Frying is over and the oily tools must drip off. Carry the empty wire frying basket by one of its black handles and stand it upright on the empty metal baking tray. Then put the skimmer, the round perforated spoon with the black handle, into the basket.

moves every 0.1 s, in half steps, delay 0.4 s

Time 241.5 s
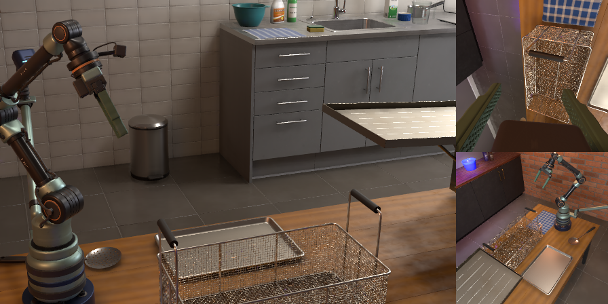C520 R449610569546586478476536590080

hold
R503510500496492502500
R508524499488478505495
R514538499482464509500
R518548497477456512500
R519552495474452512500
R520552498474450512495
R520554498474450512500
R520554498474452512497
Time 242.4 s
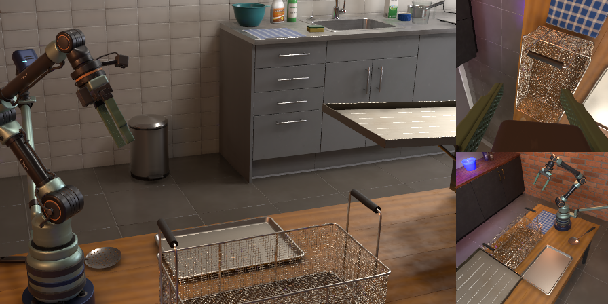C520 R451616569546586478458543580075

R520554498475452511500
R520552498474450512497
R520552498474450512500
R520554498474450512500
R520554498475450511500
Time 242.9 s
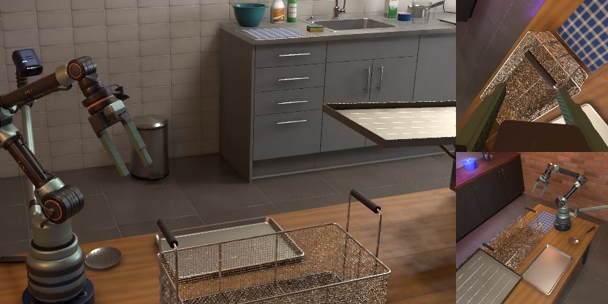C520 R456630568547586479424551541067

R518552500475452511496
R516544500478458508500
R513536500482466506500
R508522499489478504500
hold
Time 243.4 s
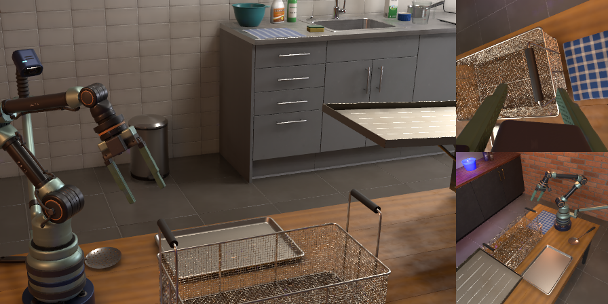C520 R462644567546586481411545491060

hold
R503504500502500501496
R515528494
R527552489500500500492
R533568486
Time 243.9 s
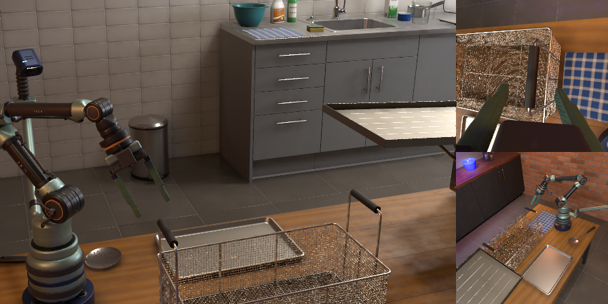C520 R464651567547586481414539467060

R536570486500500500496
R534566487
R532560487500500500497
R527554489
R523544491
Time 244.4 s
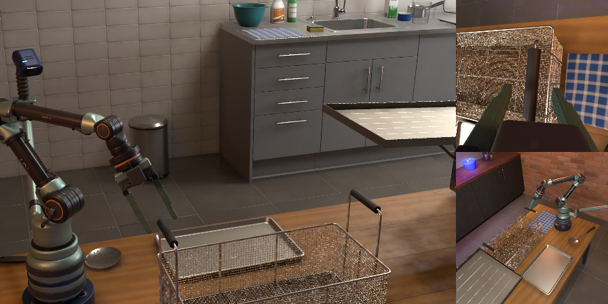C520 R470662565546587481414539467048

R515526494
hold
R500500500
R500498500498500499460
R500500500500500500460
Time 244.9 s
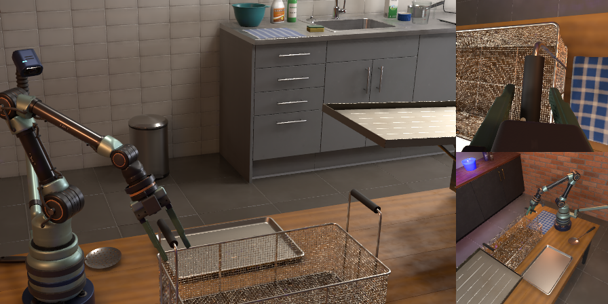C520 R478676562546587482414539467045

R500500500500500500460
R500500500500500500460
R497502500500500500482
hold
hold
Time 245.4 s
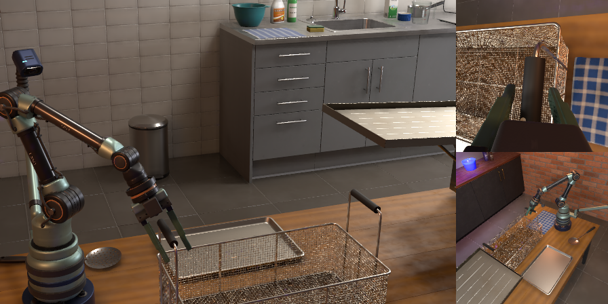C520 R478677561546587481414539467027

hold
R505478504
R513454506501500498500
R525426508501500496500
R530410514502500494500
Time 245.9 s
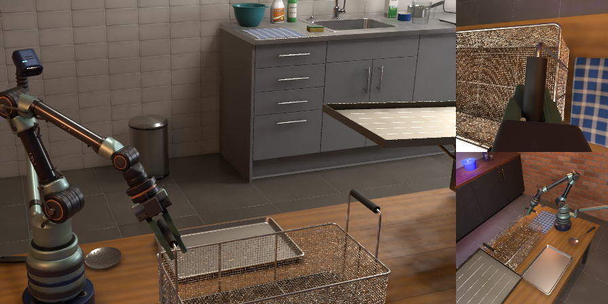C520 R478677561547586481414539467018

R537400518505502491500
R544398519505502488500
R549400520504502485500
R554402522504502483500
R559404523504502480500
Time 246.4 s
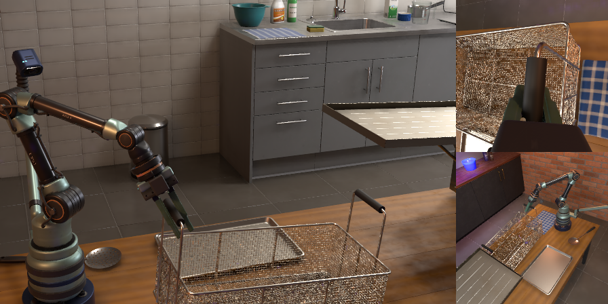C520 R483661563548586483415541467019

R562406526505502478500
R565406528505500478500
R568408528505500478500
R572412532505500478500
R575418535507500480500
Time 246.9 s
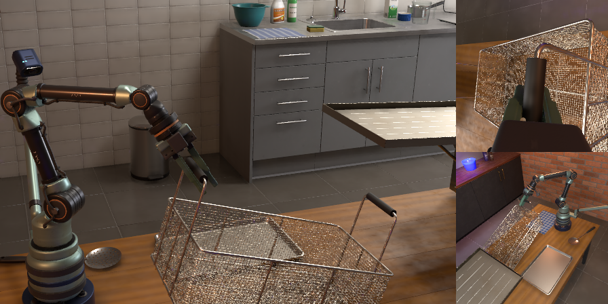C520 R497637569558580485420553470018

R580422536507498482500
R583428538507498485500
R583434541509496486500
R582440543507496488500
R573450538505496491500
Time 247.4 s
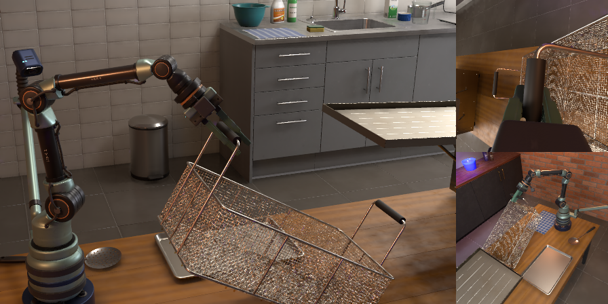C520 R515617576570570489430566474019

R561458533505496494500
R542458525
R523454519
R510450516501498496500
R502454510
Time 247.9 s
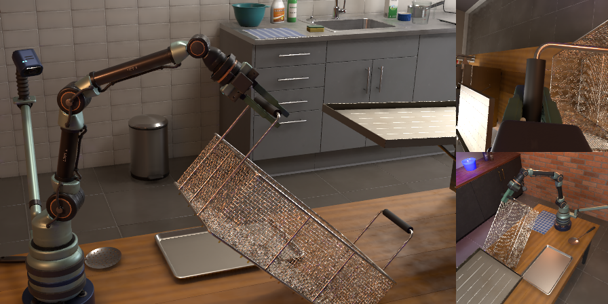C520 R536604584575566495435572475019

R499466504
R497482500500500497500
hold
hold
hold
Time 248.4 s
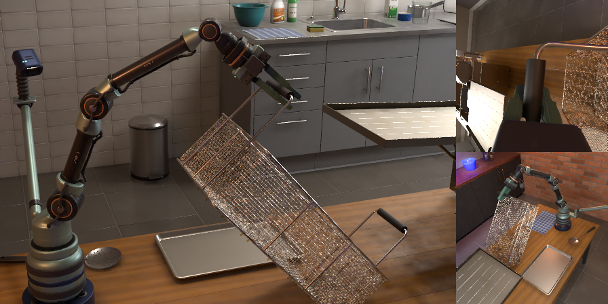C520 R541595589576565498437574476018

hold
R496494502500500503500
hold
hold
hold
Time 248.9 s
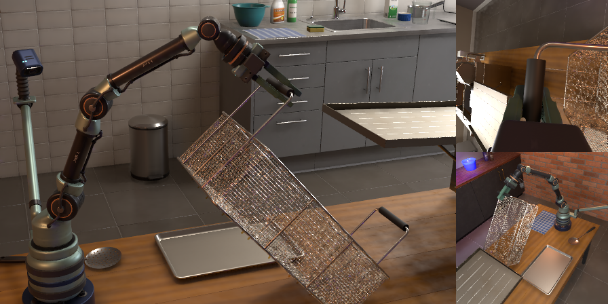C520 R541594588577564497438574476018

hold
hold
R497480513502500501500
R499466526504498498500
R502464538507498495500
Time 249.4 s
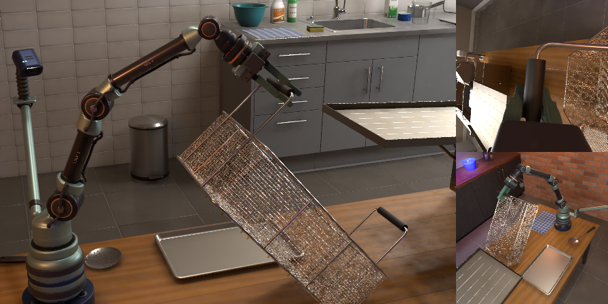C520 R541594588577564497438574476018

R503472547508498496500
R502482554509496495500
R503488562511496496500
R503490571514496496500
R504492579515496497500
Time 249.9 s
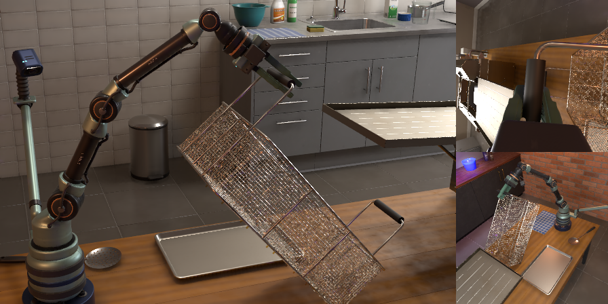C520 R542590593578563500439576477019

R502492591518494494500
R504492600521494494500
R504492608522494495500
R506492614524492494500
R505490619524492494500
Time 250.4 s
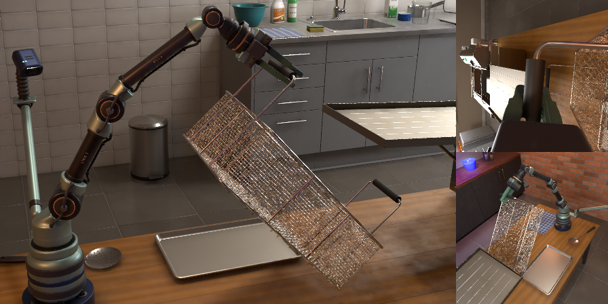C520 R544588610580560509442580484019

R505490622524492494500
R502488619525490492500
R500488618523490491500
R498488614520488488500
R498486608519488487500
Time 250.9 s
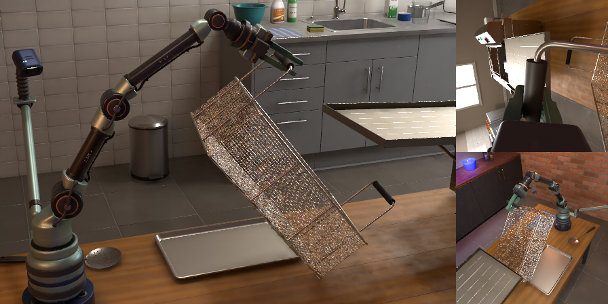C520 R547588638582551525448585496019

R496486598513486488500
R493488589509486486500
R492494577503486487500
R492502569497486487500
R491512558492488491500
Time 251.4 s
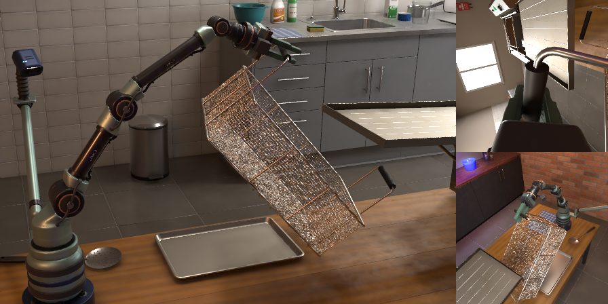C520 R549586666584537541457590506019

R491524548490488494500
R493534536487490497500
R493538523486492501500
R485534508488494505500
R474528497491496508500
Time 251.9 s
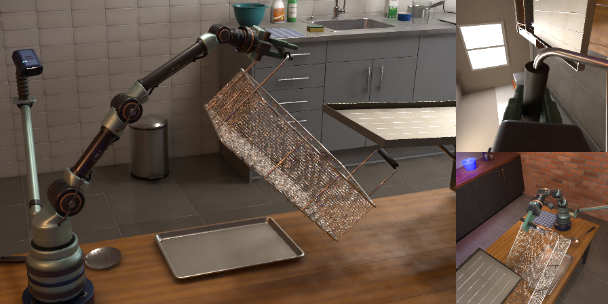C520 R549589684582530550466594499019

R456522484494498510500
R437526476493498515500
R421536470492498519500
R410542464490498521500
R404546461488498524500
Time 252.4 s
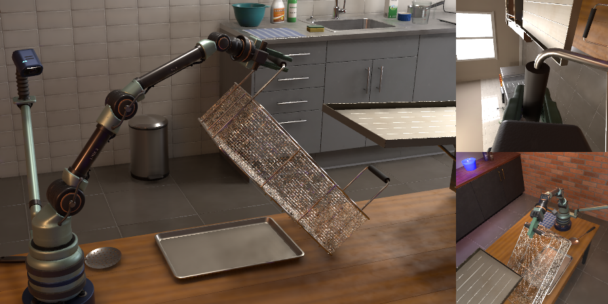C520 R545598688578536551465593488018

R403548460488498524500
R403550457489498522500
R404552459490498521500
R407554461490496521500
R409558462490496518500
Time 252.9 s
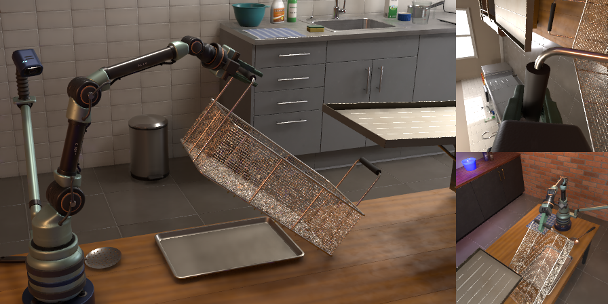C520 R522608680571550550451586484018

R410562464491496516500
R412564465493496515500
R413568466493496518500
R416570466493498518500
R419574469490498521500
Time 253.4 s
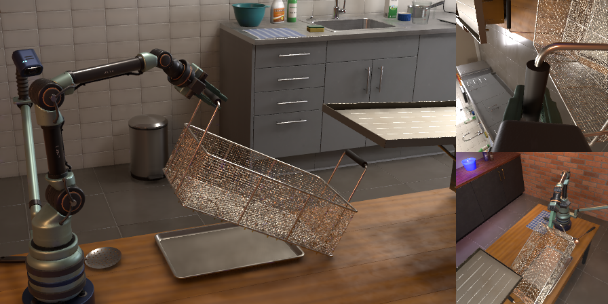C520 R498623671561562548439576479019

R424576470489498522500
R428574471489498522500
R432570472488498521500
R438564477489500522500
R449556480490500518500
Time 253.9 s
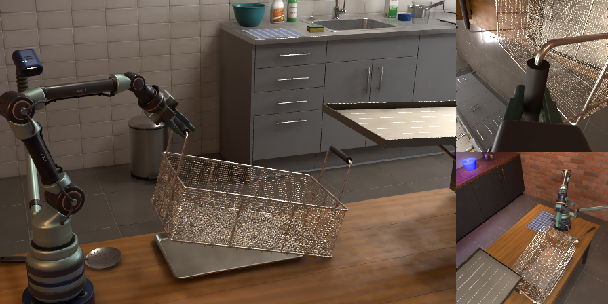C520 R476642663551572547429566475019

R459548484493500515500
R465540486493498512500
R472534490494498510500
R478528492495498509500
R481524492
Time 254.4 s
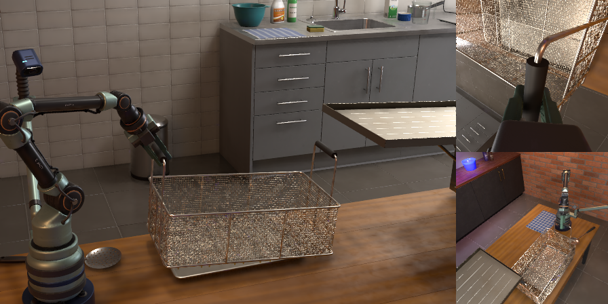C520 R460659656540582541420553472019

R485522493496498505500
R490516494496498505500
hold
hold
hold
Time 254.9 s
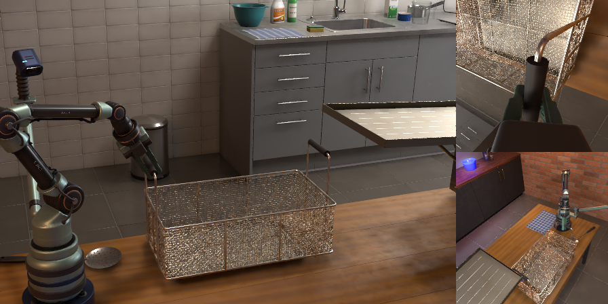C520 R455667654535585539417547471019

R500498500500500500500
hold
hold
hold
R500498500
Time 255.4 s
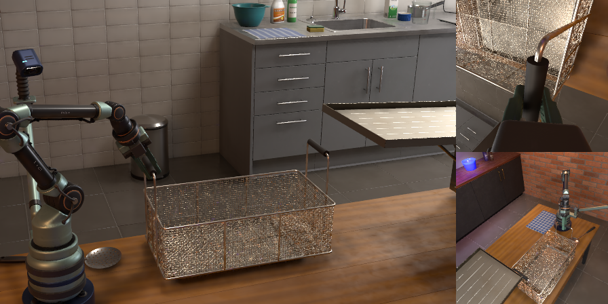C520 R454667654535586539417547470019

hold
hold
hold
R500498500500500500531
R500500500
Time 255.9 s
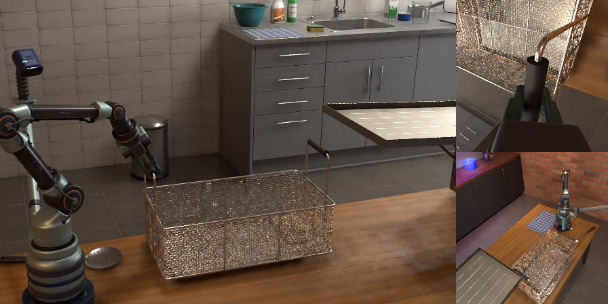C520 R454667654535586539417547470019

hold
hold
hold
R490490494496498502500
R475472489496494502500
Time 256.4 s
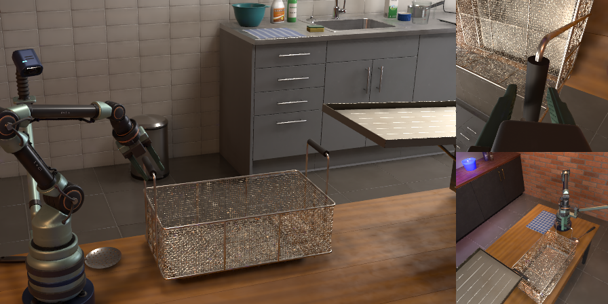C520 R454667654535585539417547471050

R463444485499492502500
R457422482499492502494
R452432489496486502500
R446464499492476501492
R447504507487470503500
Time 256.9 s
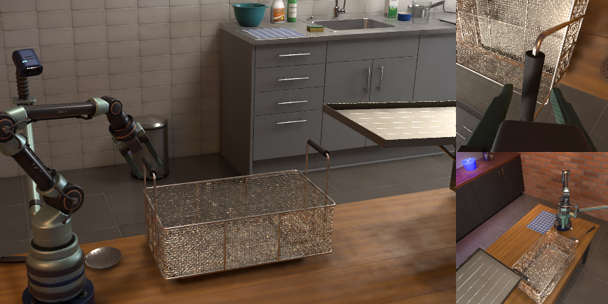C520 R451663653533586538417546467050

R449534514485468503493
R453552515483466501500
R456558515483466501493
R458566512483466501500
R461572512483466501495
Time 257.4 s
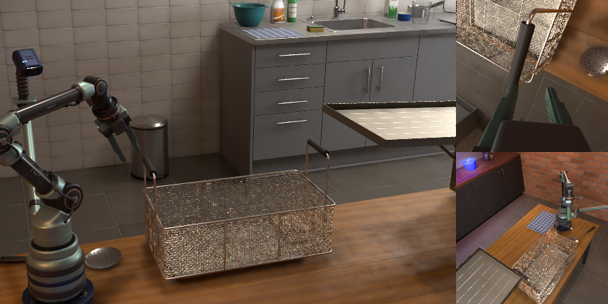C520 R438653651525589537425542449028

R464576509482468503500
R465580507482468503495
R466582506482468503500
R469584503482468503497
R470586501483466501500
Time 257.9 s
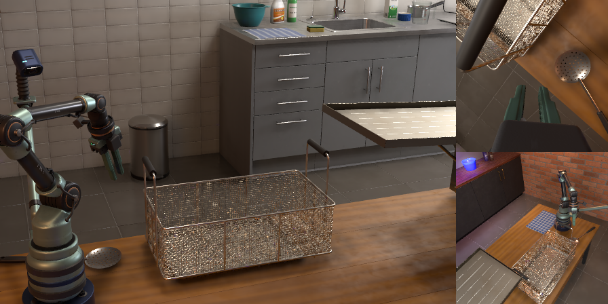C520 R428671655513595529444531423016

R472586502483466501500
R473582501482468503500
R474580497482468503493
R478572495485466503500
R481562492487466503500
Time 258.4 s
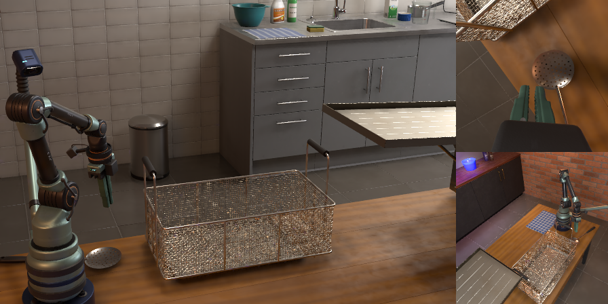C520 R420693656505599514470515406007

R486558488490468502500
R493562484493474502500
R497562487494482500500
R500556494
R501538498
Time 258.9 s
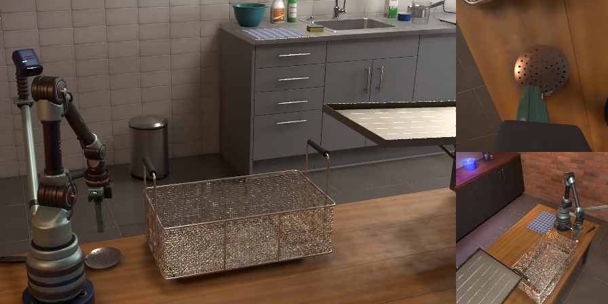C520 R415713655500600500500500400000

R501516498
hold
R500500500500500500500
hold
R501502498
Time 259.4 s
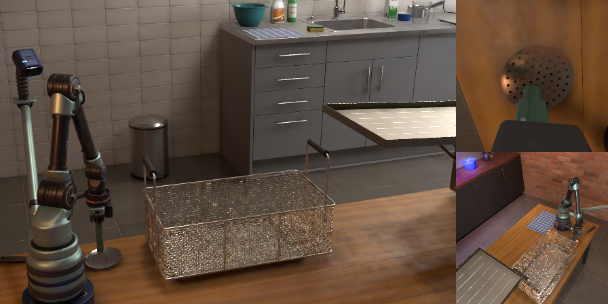C520 R414726653499600496511497401000

R504504498
R507506495
R507508495499498502500
R505508494
R503510497
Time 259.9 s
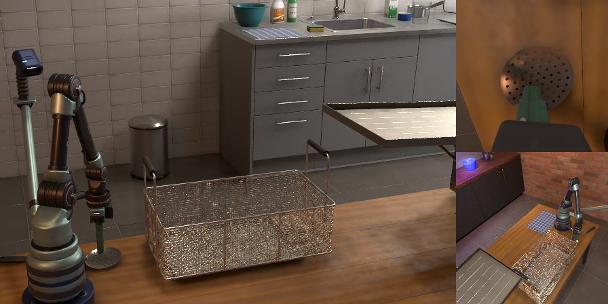C520 R414727652499600497511497401000

R501510498500500500500
R500512500
R500512500
R500512500
R500510500
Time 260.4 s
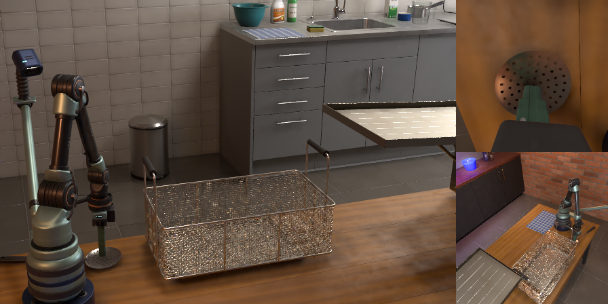C520 R416729651499600496512496401000

R500510500
R500500500
hold
hold
hold
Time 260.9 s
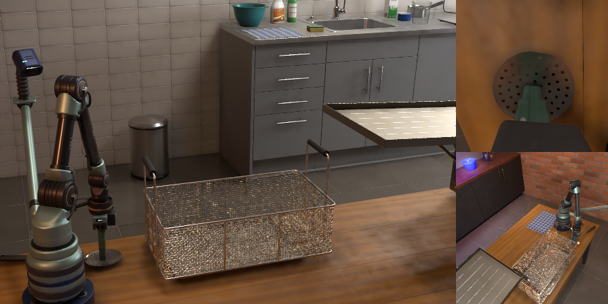C520 R416732651499600496512496401000

hold
hold
R519500508506500500500
R540500515511500496500
R547500519514500496500
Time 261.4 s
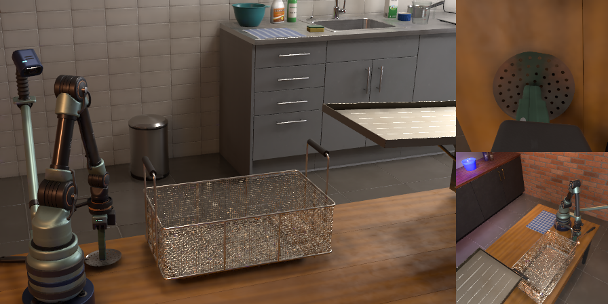C520 R416732651499600496512496401000

R546500517514500493500
R546500517514500493500
R542498515514500493500
R529498509509500495500
hold
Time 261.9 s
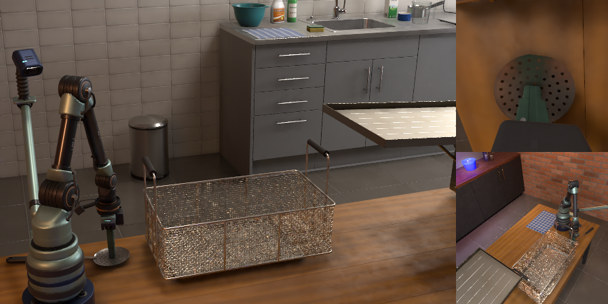C520 R423731654501600503512503401000

R503500500
hold
hold
hold
hold
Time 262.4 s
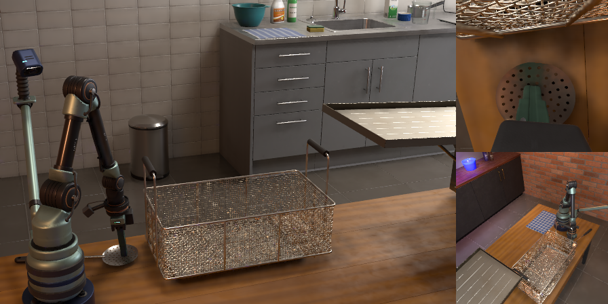C520 R430731657505599511512510401000

R503500500
hold
hold
hold
R497470500
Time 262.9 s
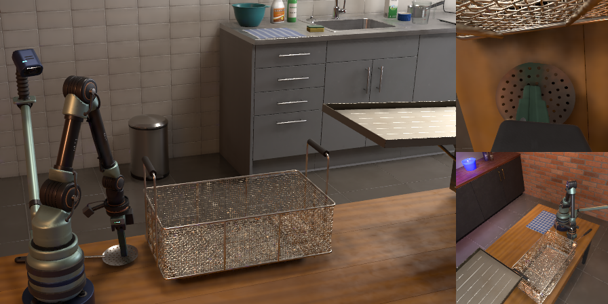C520 R431731657505599511512510401000

R490444499499500502515
R454448495492500506500
R416470492484500510520
R399490483479500509500
R403506479479502506500
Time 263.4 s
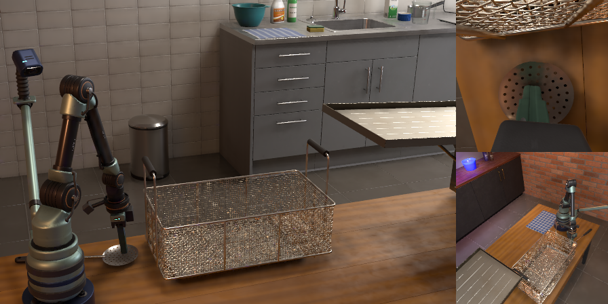C520 R430727657505599511512510401000

R437526481485502503500
R474540491
R495532496497500500500
hold
hold
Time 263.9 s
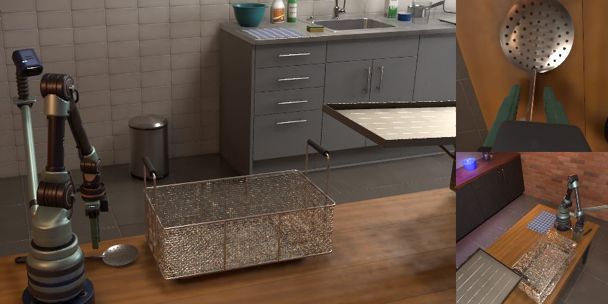C520 R409723653499600497511497401029

hold
hold
R500504500
R497510500
R496512502
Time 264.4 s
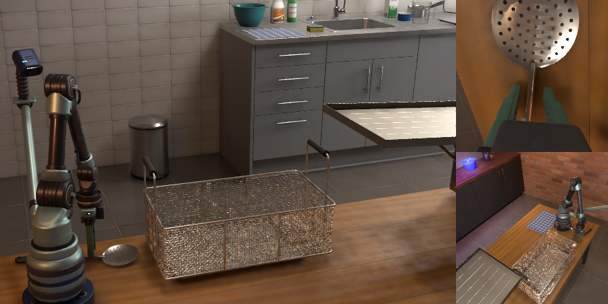C520 R408728653499600495511495401029

R497510500
R499510502
R500512500
R500512500
R500512500
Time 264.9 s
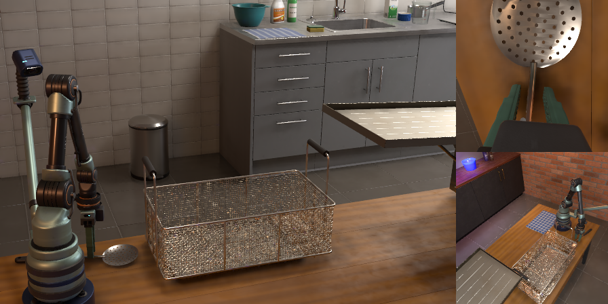C520 R407730653499600495511495401029

R500510500
R500510500
R500500500
hold
hold
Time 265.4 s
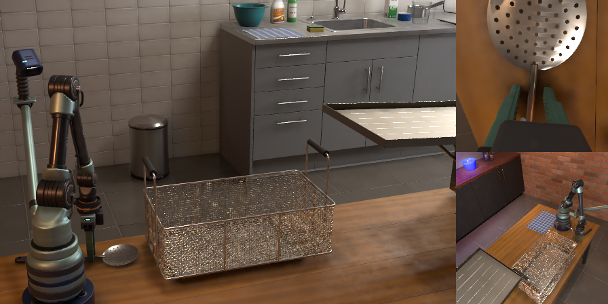C520 R407733653499600495511495401029

hold
hold
hold
R500500500500500500471
hold
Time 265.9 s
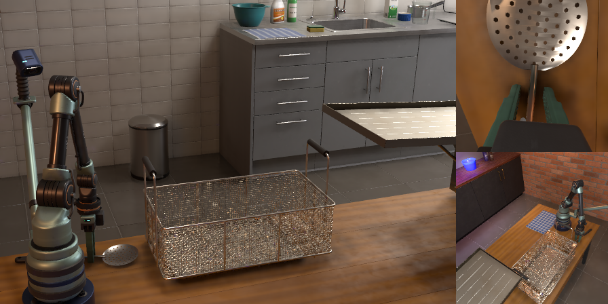C520 R407733653499600495511495401029

hold
hold
hold
hold
hold
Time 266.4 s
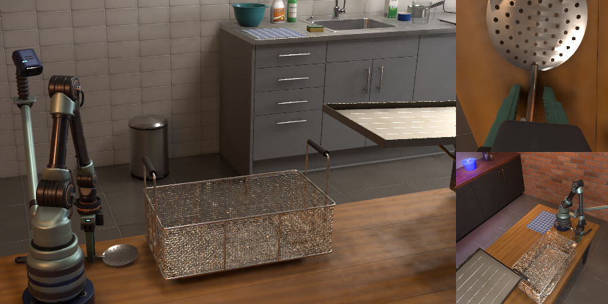C520 R407733653499600495511495401029

R500488500
R500466500
R500442500
R500424500
R500438500
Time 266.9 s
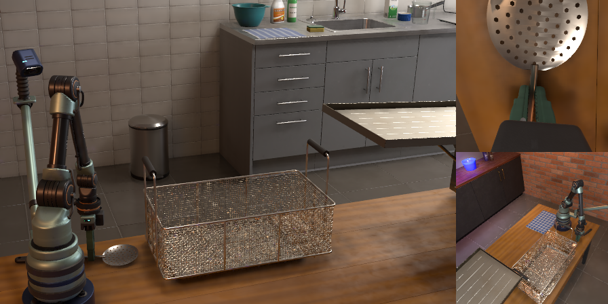C520 R407733653499600495511495401008

R500470500
hold
hold
R500498500499498502500
R499486502493492502500
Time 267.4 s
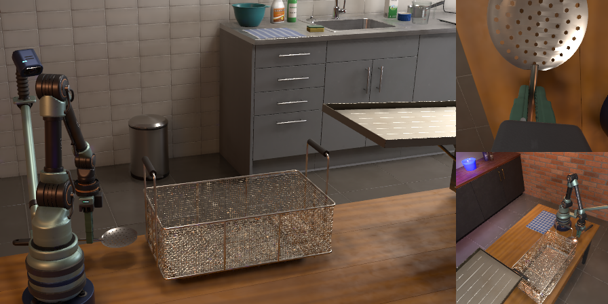C520 R407718653499600495511495401008

R499470502487484503500
R499452504483476504500
R499434504484470507500
R498418512486468507500
R499408520492468506500
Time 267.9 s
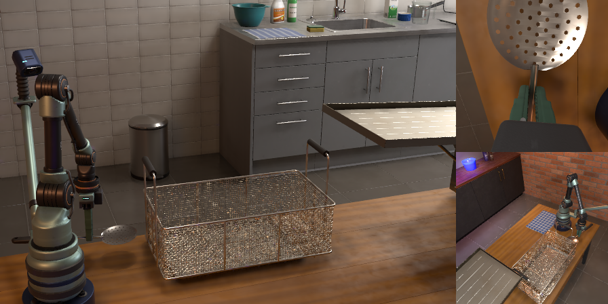C520 R407716653499600491515492402008

R502404538496474505500
R503408555500482503500
R508418572504492501500
R514430583507500501500
R528444588508508499500
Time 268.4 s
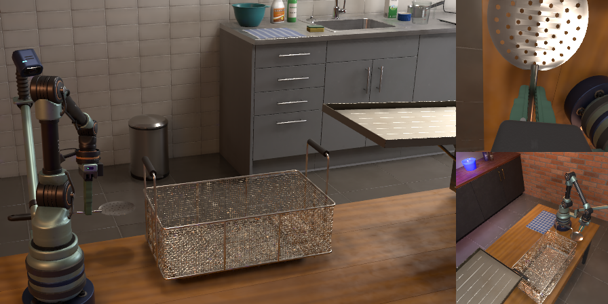C520 R407695656498598480542483411008

R541456592510514498500
R560472584513522497500
R579488571513528497500
R594500556511530496500
R603506539510528498500
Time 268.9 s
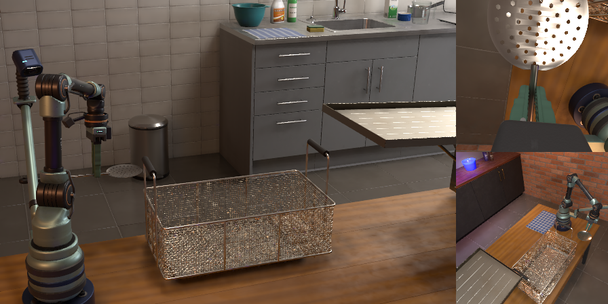C520 R411676676498599484544487411008

R607510525508526496500
R608512515507526498500
R610510506504522498500
R611508499504520498500
R611504492504516498500
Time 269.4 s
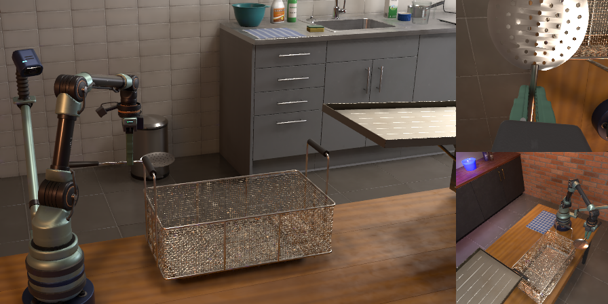C520 R434674691498600494521494402008

R611502486503514500500
R609502479501510498500
R607502475501508498500
R607500470500506500500
R605502465500504500500
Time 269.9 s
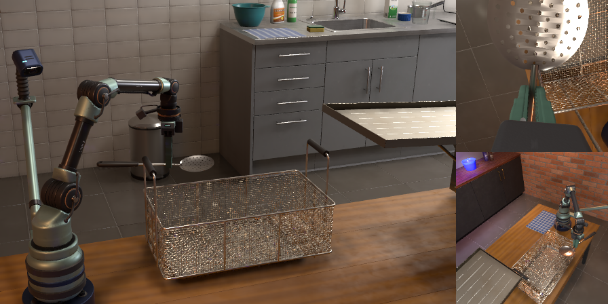C520 R464676691498600497503497400008

R602510460501504498500
R597522456
R584544456
R569566459501500498500
R547586466503500497500
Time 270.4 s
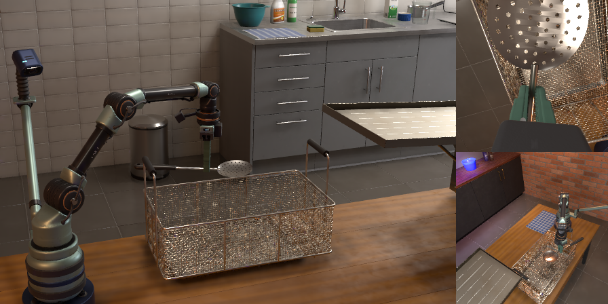C520 R492676683497600498497497400008

R526598475503500497500
R511606483
R506606490
R502596494
R500580497501500498500
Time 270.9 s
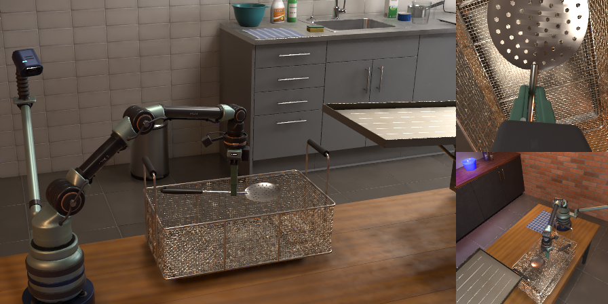C520 R510692673499600499496499400008

R498562499
R500548500
R498538499
R500526500
R500514500
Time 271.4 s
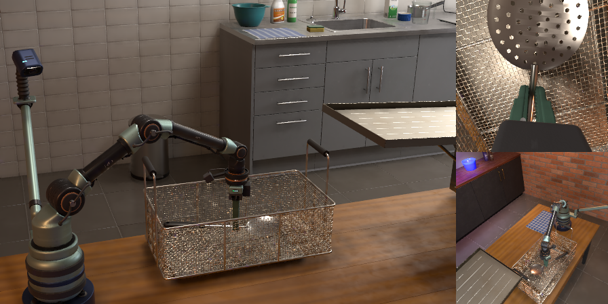C520 R511717671500600500496500400008

hold
hold
hold
R500504500
R500508500500500500522
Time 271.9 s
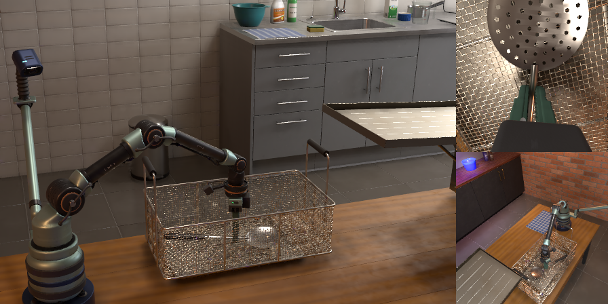C520 R511725671500600500496500400008

hold
hold
hold
hold
hold
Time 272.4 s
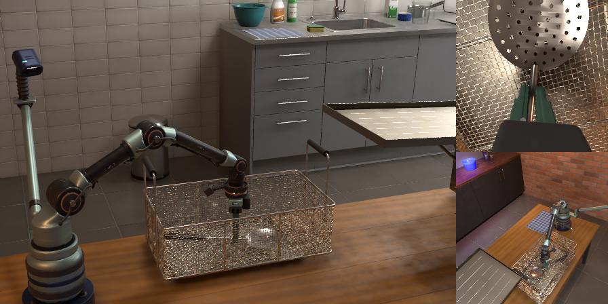C520 R511726671500600500496500400008

R500496500
R500470500
R500442500
R500416500
R500400500
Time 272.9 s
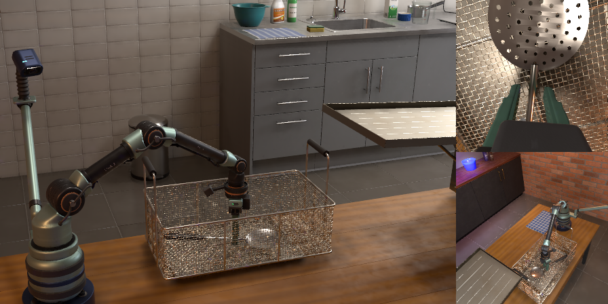C520 R511726671500600500496500400030

R500394500501500498500
R500394500504500495507
R500394500507500488500
R498394499513500482515
R497402497518500476500
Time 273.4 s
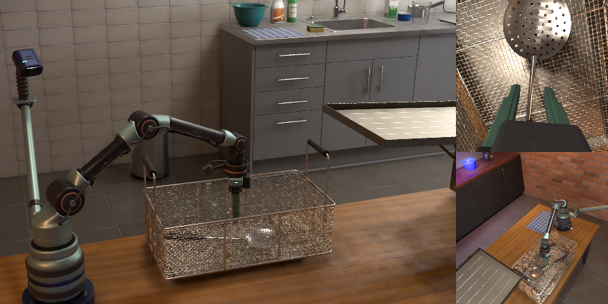C520 R511706671501600500496500400030

R495412496520500473508
R495424496522500471500
R495430496522500471507
R495432496522500471500
R495432496522500471508
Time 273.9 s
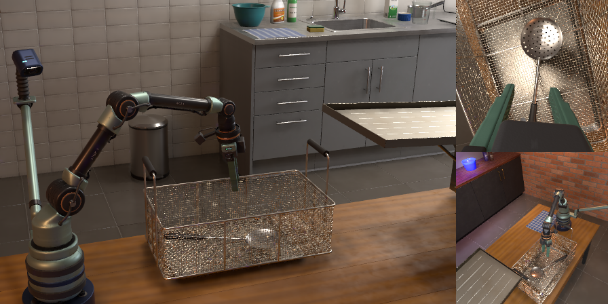C520 R510679670516598511497512401053

R495432496522500471500
R495430496522500471508
R495430496519500471500
R494434498519500471504
R494444498516500477500
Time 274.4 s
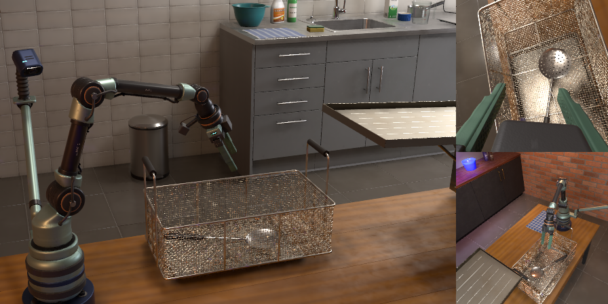C520 R509661669542586530503531405068

R497460497511500483500
R498478499505500491500
R498494499503500497500
R500500500
hold
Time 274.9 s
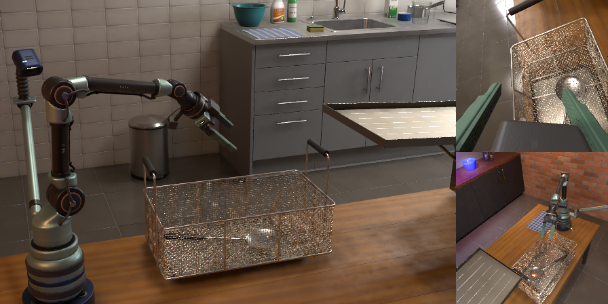C520 R507644668561567543512545412080

hold
hold
hold
hold
hold
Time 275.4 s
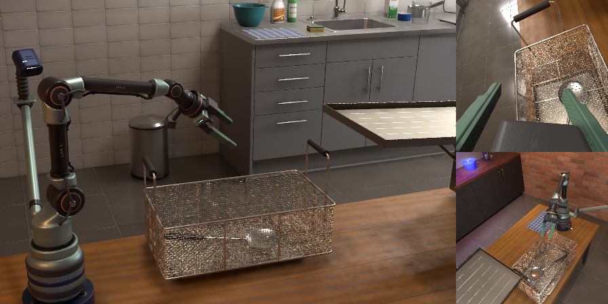C520 R507642668563564544514546412080

hold
hold
hold
hold
hold
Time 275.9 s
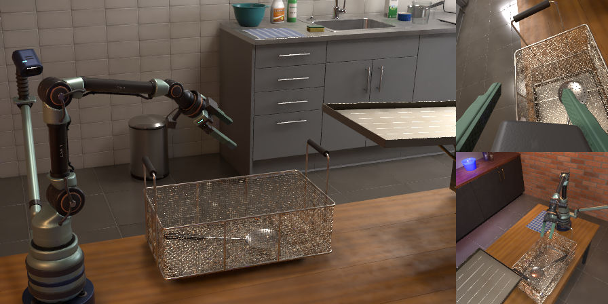C520 R507642668563564544514546412080

hold
hold
hold
hold
hold
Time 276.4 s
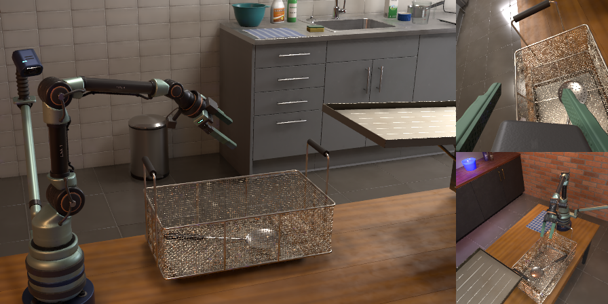C520 R507642668563564544514546412080

done
